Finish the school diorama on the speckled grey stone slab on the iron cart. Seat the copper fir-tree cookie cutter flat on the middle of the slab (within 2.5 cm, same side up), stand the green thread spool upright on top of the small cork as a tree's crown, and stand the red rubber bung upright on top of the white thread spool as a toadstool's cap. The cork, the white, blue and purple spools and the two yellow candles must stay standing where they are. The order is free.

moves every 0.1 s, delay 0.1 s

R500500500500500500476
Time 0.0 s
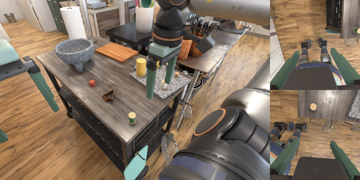C542 R518570325500600500567500574080e589521318 L451557287500600500567500574080e412514230

R497504502501499501500
R491512506503498504500
R484522511504496507500
R477530516506495509500
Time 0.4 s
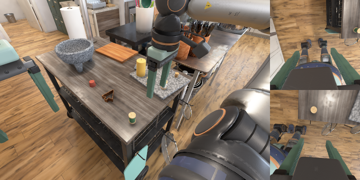C542 R516574327496600503565501576056e589522319 L451557287500600500567500574080e412514230

R473535518508494511500
R472539519509494512500e500528512
R472541518510493512500e501522508
R474542518510493512500
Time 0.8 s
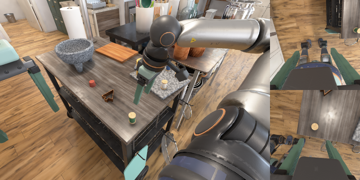C542 R505590334479597512558502581056e588533325 L451557287500600500567500574080e412514230

R477543516509493512500
R481541513509494512500
R487535508508495510500
R493526504506496507500
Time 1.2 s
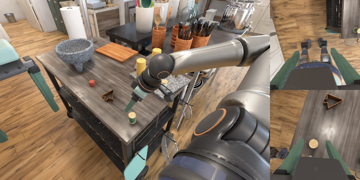C542 R495609339460589522548501587056e588538327 L451557287500600500567500574080e412514230

R498516502503497504500
R500506501
hold
hold
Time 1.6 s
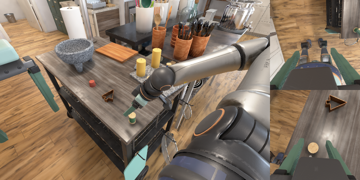C542 R494613340456587523546500589056e588538327 L451557287500600500567500574080e412514230

R501505499499504499500
R501510497498508497500
R501516497497512495500
R502520499496514494500
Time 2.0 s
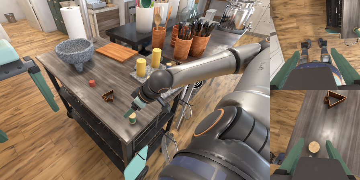C542 R494617339462589525555500584056e586547330 L451557287500600500567500574080e412514230

R503522500496513494500
R503522500496511495488
R502520499498507497500
R501515500
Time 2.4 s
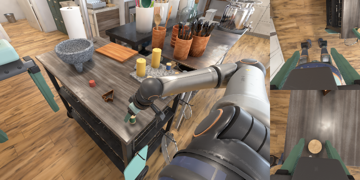C542 R495626339472593525568500574044e582562333 L451557287500600500567500574080e412514230

R500508500
hold
hold
R500500500500500500484
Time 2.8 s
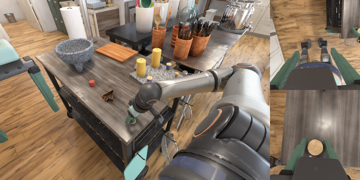C542 R495628339472593526568500574044e582564332 L451557287500600500567500574080e412514230

hold
hold
hold
R500500500500500500494
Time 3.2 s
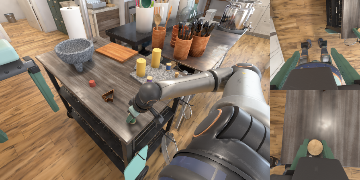C542 R495628339472593526568500574031e582564333 L451557287500600500567500574080e412514230

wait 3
R500489500500501500500
R502478503500503500500
R510469512500507500500
R519467522500512500500
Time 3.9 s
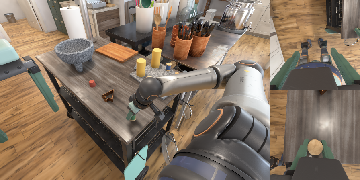C542 R497620341474593527572500570031e584558332 L451557287500600500567500574080e412514230

R527472532500514500500
R531482538499514500500
R535488541500514500500
R536492542500515500500
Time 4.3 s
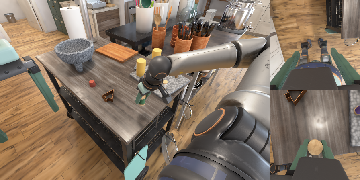C542 R508612355480593531583500555031e588540328 L451557287500600500567500574080e412514230

R535494542500515500500
R536494543500515500500
R535494541501514500500
R536494541501514500500
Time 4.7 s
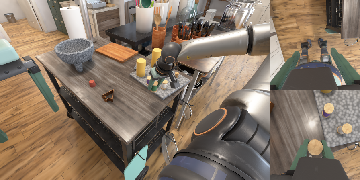C542 R526608376488593535595500532031e590528321 L451557287500600500567500574080e412514230

R536494540500514500500
R536494541500515500500
R536495541500515500500
R536495541500515499500
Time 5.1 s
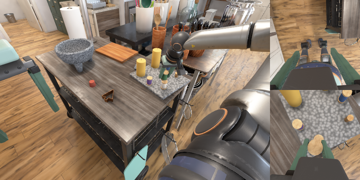C542 R541606394495593537599501511031e590529322 L451557287500600500567500574080e412514230

R535494541500514499500
R535495541500514500500
R534498540501514500500
R533502537501514500500
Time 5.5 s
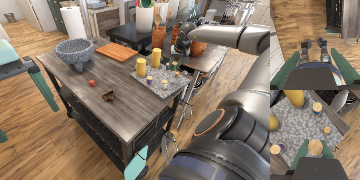C542 R556604412503593537600500490031e588539328 L451557287500600500567500574080e412514230

R525509526500511500500
R516513515500508499500
R506509507
hold
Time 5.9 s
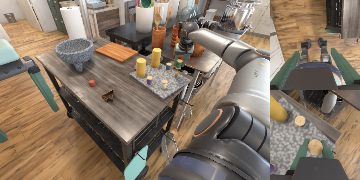C542 R563608420508593536598500478031e585552332 L451557287500600500567500574080e412514230

hold
R500499500
R501502500
R501510500
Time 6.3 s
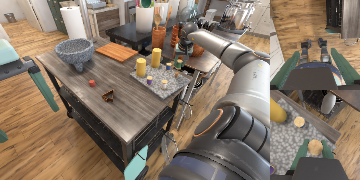C542 R564608421508593537598500478031e584554332 L451557287500600500567500574080e412514230

R502517501
R502519501
R501517501
R500512500
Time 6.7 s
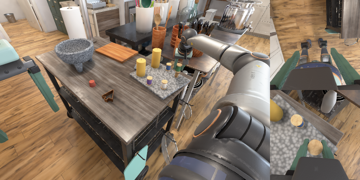C542 R564615421508593537598500479031e584556332 L451557287500600500567500574080e412514230

R500508500
R500504500
hold
hold
R500501499500500500523
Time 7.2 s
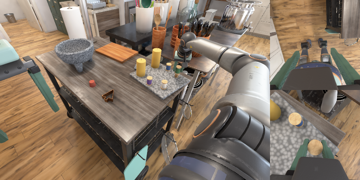C542 R564617421508593537598500478031e584556332 L451557287500600500567500574080e412514230

hold
R500501500
hold
hold
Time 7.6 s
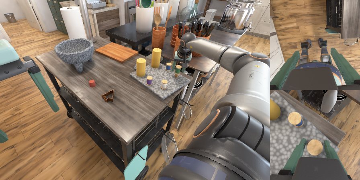C542 R564618421508593537598500479051e584556332 L451557287500600500567500574080e412514230

hold
R500499500
R500493500
R500485500
R500475500
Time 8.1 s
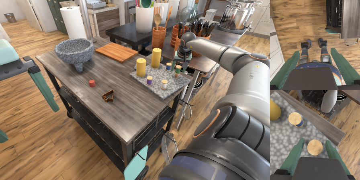C542 R564616421508593537598500478054e584555332 L451557287500600500567500574080e412514230

R497469498
R484469493499499500500
R470473487499497500500
R460486483500496500500
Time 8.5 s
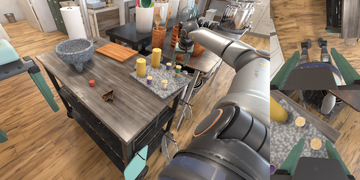C542 R559603419508593537598500480054e584554332 L451557287500600500567500574080e412514230

R456498480500497500526
R453505479500497500500
R452507480500496500500
R453508480500496500500
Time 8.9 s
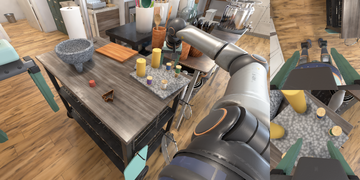C542 R540602410506593537599500485073e581561334 L451557287500600500567500574080e412514230

R453508479499496500500
R453508479499497500500
R452508479500497500500
R452507479500496500500
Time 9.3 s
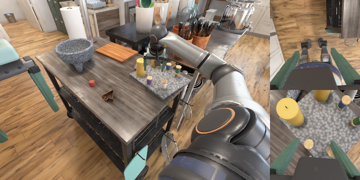C542 R522605402504593537599500489080e573568337 L451557287500600500567500574080e412514230

R453507480500496500500
R452508480500496500500
R452508479500496500500e469509507
R452507479500496500500e470502507
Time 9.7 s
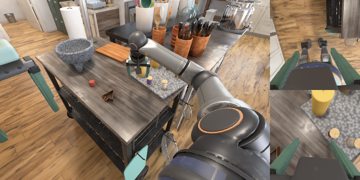C542 R499608391502593538600500496080e557577341 L451557287500600500567500574080e412514230

R453507479500497500500e469501506
R454508480500497501500e468501505
R453509480500496501500e466501504
R455511481500496500500e467499502
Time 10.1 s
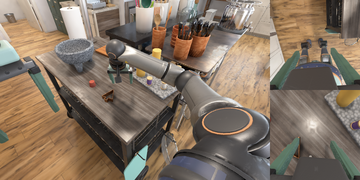C542 R478612382500593538600500501080e542577343 L451557287500600500567500574080e412514230

R460514482500497500500e470500500
R472516488500497500500e480501499
R484515493e490504498
R494509497e497504498
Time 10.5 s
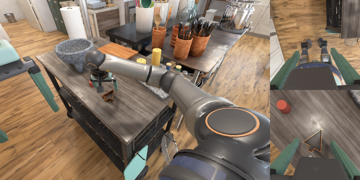C542 R464617376499593538600499505080e534577343 L451557287500600500567500574080e412514230

hold
R500500500
hold
R500501500
R502505501
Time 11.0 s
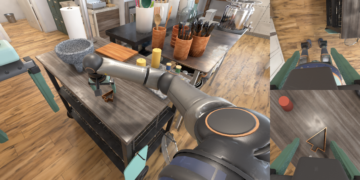C542 R462619375498593538600499506080e532578343 L451557287500600500567500574080e412514230

R503510502500499500500
R503516502
R501519501500499500492
R500516501
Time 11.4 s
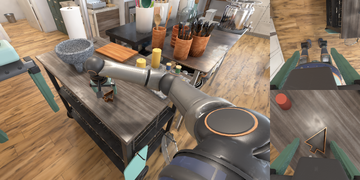C542 R463625375498593538600499507080e534580342 L451557287500600500567500574080e412514230

R500512500
hold
R500502500
hold
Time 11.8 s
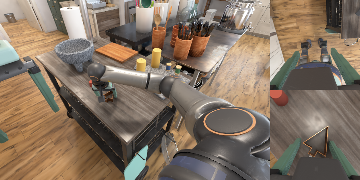C542 R463629376498593538600500507072e534581342 L451557287500600500567500574080e412514230

R500500500500500500484
hold
hold
hold
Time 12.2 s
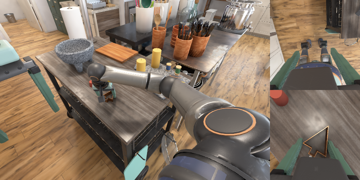C542 R463629376498593538600500507059e534581342 L451557287500600500567500574080e412514230

R500500500500500500494
hold
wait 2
R500490500
R503480502
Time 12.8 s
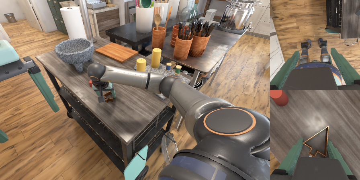C542 R463629376498593538600500507059e534581342 L451557287500600500567500574080e412514230

R513473508
R525471514
R535476520499501501500
R541481524
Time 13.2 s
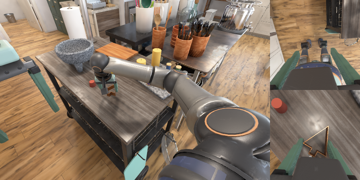C542 R469619379498593538600500507059e539577344 L451557287500600500567500574080e412514230

R542487524
R543489525e532491497
R543491525
R544491525
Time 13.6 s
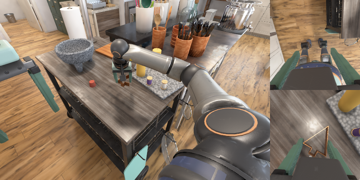C542 R489611391497593537600500506059e557570343 L451557287500600500567500574080e412514230

R543490525500501500500
R543490525
R543490525
R543491525
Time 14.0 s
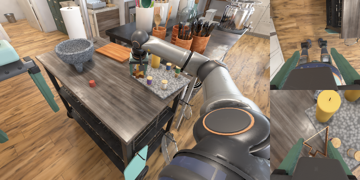C542 R508607402498593537600500505059e569564340 L451557287500600500567500574080e412514230

R544493525501501500500
R544498525
R539509522
R532519519
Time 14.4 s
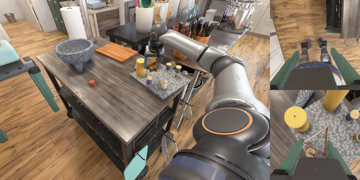C542 R525605412498593538600500505059e574560338 L451557287500600500567500574080e412514230

R519522511500501499500
R508520505
R502512501
hold
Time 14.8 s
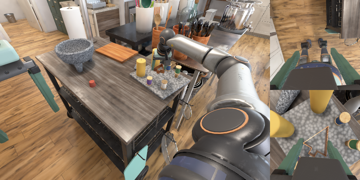C542 R534614418499593537600499504059e576561337 L451557287500600500567500574080e412514230

hold
hold
R500507500
R500514499
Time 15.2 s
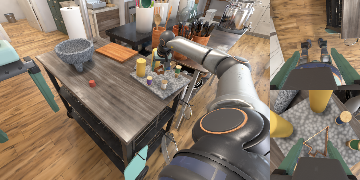C542 R534615418499593538600499504059e576561337 L451557287500600500567500574080e412514230

R500517499
R499515500
R499512500
R500508500
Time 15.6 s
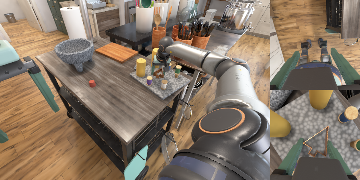C542 R534622417499593537600499504059e576562337 L451557287500600500567500574080e412514230

R501504500
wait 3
R500500500
R500501500
R500503500
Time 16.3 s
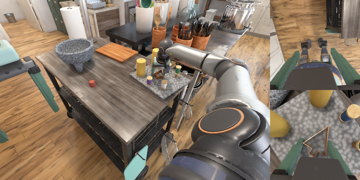C542 R534623417499593537600499504059e576563337 L451557287500600500567500574080e412514230

R500503500
R500503500
R500503500
R500503500
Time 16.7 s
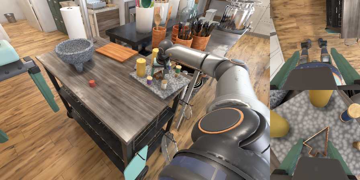C542 R534625417499593537600499504059e576563337 L451557287500600500567500574080e412514230

R500503500
R500503500
R500500500
hold
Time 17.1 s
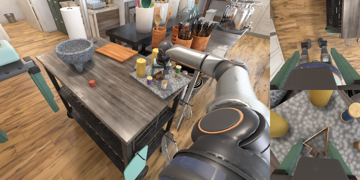C542 R534625417499593538600499504059e576563337 L451557287500600500567500574080e412514230

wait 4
R500501500
R500502500
hold
hold
R500502500500500501518
hold
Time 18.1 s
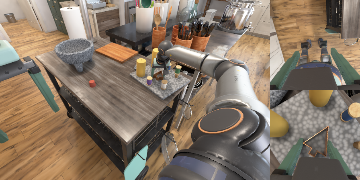C542 R534625417499593538600500504061e576563337 L451557287500600500567500574080e412514230

hold
hold
hold
hold
R500498500
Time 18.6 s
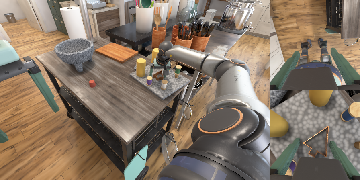C542 R534625417498593538600500504077e576563337 L451557287500600500567500574080e412514230

R500494500
R500489500
R500485500
R494478497500499500500
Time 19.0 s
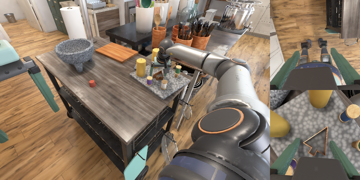C542 R534621417498593538600500504077e577562337 L451557287500600500567500574080e412514230

R484467492501497500500
R473467485501497500500
R462478478502497500500
R455491475502496500484
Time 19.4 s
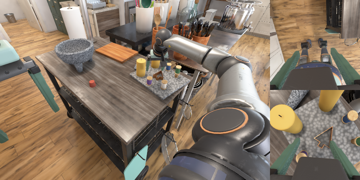C542 R524609411497592540600500508077e576561337 L451557287500600500567500574080e412514230

R451498474502496500500
R451501475502496501500
R449502477502496501500
R449503481501496500500
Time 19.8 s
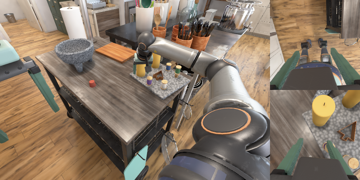C542 R502609400493590542599501514061e568566341 L451557287500600500567500574080e412514230

R448503486501496500500
R447503490502497500500
R446503494502497501500
R445502499502496501500
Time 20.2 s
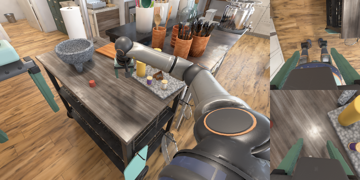C542 R482610395491590544598500518061e554571344 L451557287500600500567500574080e412514230

R444502504502495500500
R446503509502496500500
R447503511502496501500
R448505512502496501500
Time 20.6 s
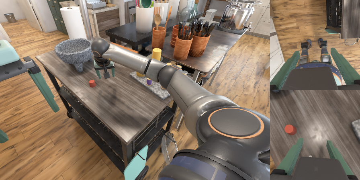C542 R458611397489588545597500524061e532573344 L451557287500600500567500574080e412514230

R449508512502496501500
R459512510502497501500
R474515507502498501500
R487513504
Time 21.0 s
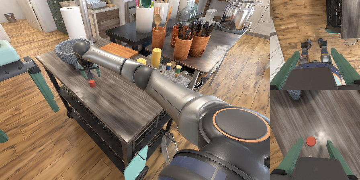C542 R437616402486587547596500529061e508569339 L451557287500600500567500574080e412514230

hold
hold
hold
hold
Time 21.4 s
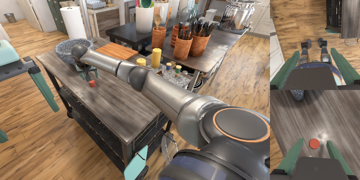C542 R436617402485587548596500530061e507570338 L451557287500600500567500574080e412514230

hold
R500505500
R500510500
R500519500
R500524500500499500489
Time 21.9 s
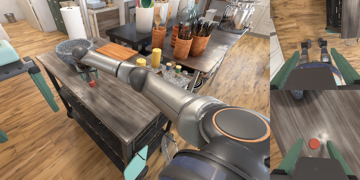C542 R436620402485587548596501530061e507571338 L451557287500600500567500574080e412514230

R500521500
R500514500500500500500
R500508500
hold
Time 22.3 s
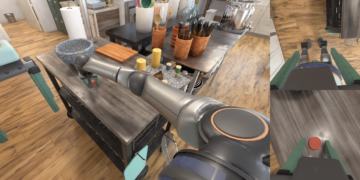C542 R436628402485587547595500530050e506574336 L451557287500600500567500574080e412514230

hold
R500499500500500500481
hold
hold
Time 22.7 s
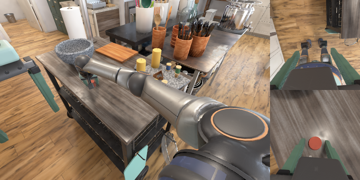C542 R436628402485587547595500530045e506574336 L451557287500600500567500574080e412514230

hold
R500500500500500500492
hold
hold
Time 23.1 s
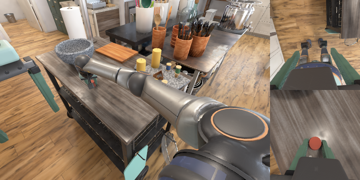C542 R436628402485587547595500530033e506574336 L451557287500600500567500574080e412514230

hold
R501489500
R503477500500501500506
R512467499500502500500e515494509
R524462498500503500500e527497512
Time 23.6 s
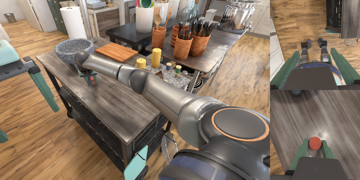C542 R438619402485587548596500529033e509572339 L451557287500600500567500574080e412514230

R538467498500504500500
R548477496500504500500
R553486495500504500500
R554491496499503500500
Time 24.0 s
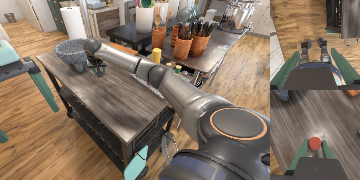C542 R455609401487586549597501524033e523572343 L451557287500600500567500574080e412514230

R554493496499503500500
R556494495499504499500
R556494495500504499500
R556493495500504500500
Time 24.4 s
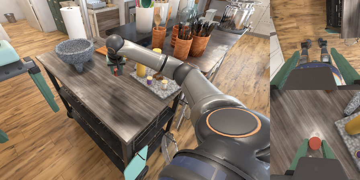C542 R481605399490586549598500519033e552570344 L451557287500600500567500574080e412514230

R556493495499504500500
R554493495499504500500
R554493496500504500500
R555493496500504500500
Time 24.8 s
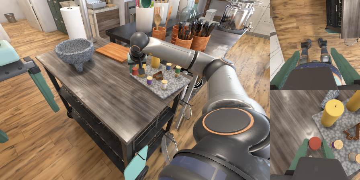C542 R502603397493587550599501513033e569564340 L451557287500600500567500574080e412514230

R555492495500504500500
R554493495500503499500
R553497495500503499500
R551500496500503500500
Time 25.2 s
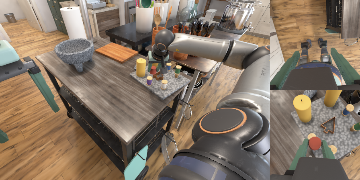C542 R529600394496586550600500508033e591544326 L451557287500600500567500574080e412514230

R538506497500503500500
R522510498500502500500
R509508499
R503503500
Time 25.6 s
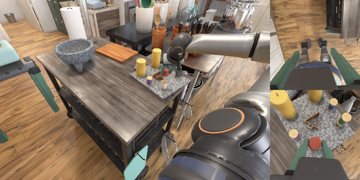C542 R540603393497587550600501505033e595536319 L451557287500600500567500574080e412514230

hold
hold
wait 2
R500511498
R500522497
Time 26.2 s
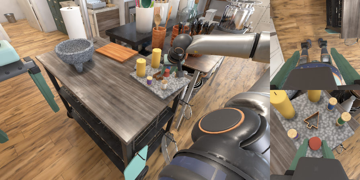C542 R540605393497587550600500505033e595536319 L451557287500600500567500574080e412514230

R499523498
R499518499
R500512500
R501507500
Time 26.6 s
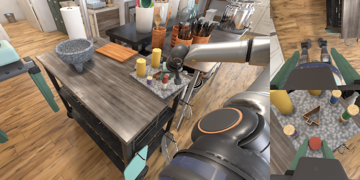C542 R540613392497587550600501505033e594537321 L451557287500600500567500574080e412514230

R500504500
hold
hold
R500500500
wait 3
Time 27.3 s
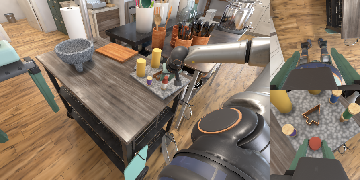C542 R540614392497587550600501505033e594537321 L451557287500600500567500574080e412514230

R500501500500500500525
hold
hold
hold
hold
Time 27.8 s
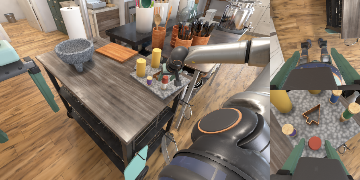C542 R540614392497587550600501505058e594537321 L451557287500600500567500574080e412514230

hold
R500499500
R500496500
R500492500
R500485500
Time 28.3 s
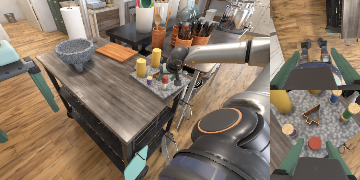C542 R540613392497587550600501505058e594537320 L451557287500600500567500574080e412514230

R500479500
R500470495
R500462488
R500463478
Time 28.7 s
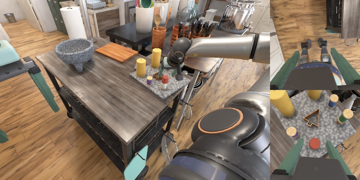C542 R540602391497586550600501505058e596533316 L451557287500600500567500574080e412514230

R499471469
R499482472
R500490479
R500496488
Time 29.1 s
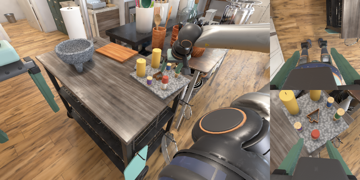C542 R540591380497586550600500505058e599527308 L451557287500600500567500574080e412514230

hold
hold
R500500500
hold
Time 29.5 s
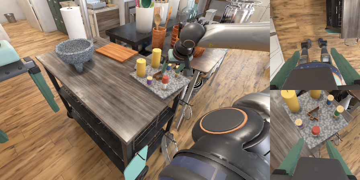C542 R540590378497587550600500505058e600527308 L451557287500600500567500574080e412514230

hold
hold
hold
hold
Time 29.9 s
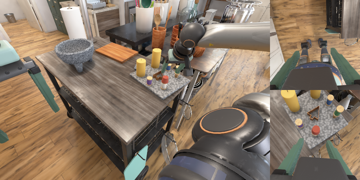C542 R540590377497587550600500505058e600527308 L451557287500600500567500574080e412514230

hold
hold
hold
hold
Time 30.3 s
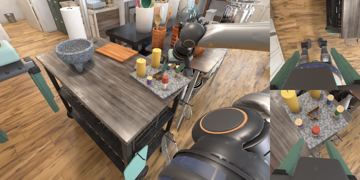C542 R540590377497587550600500505058e600527308 L451557287500600500567500574080e412514230

done
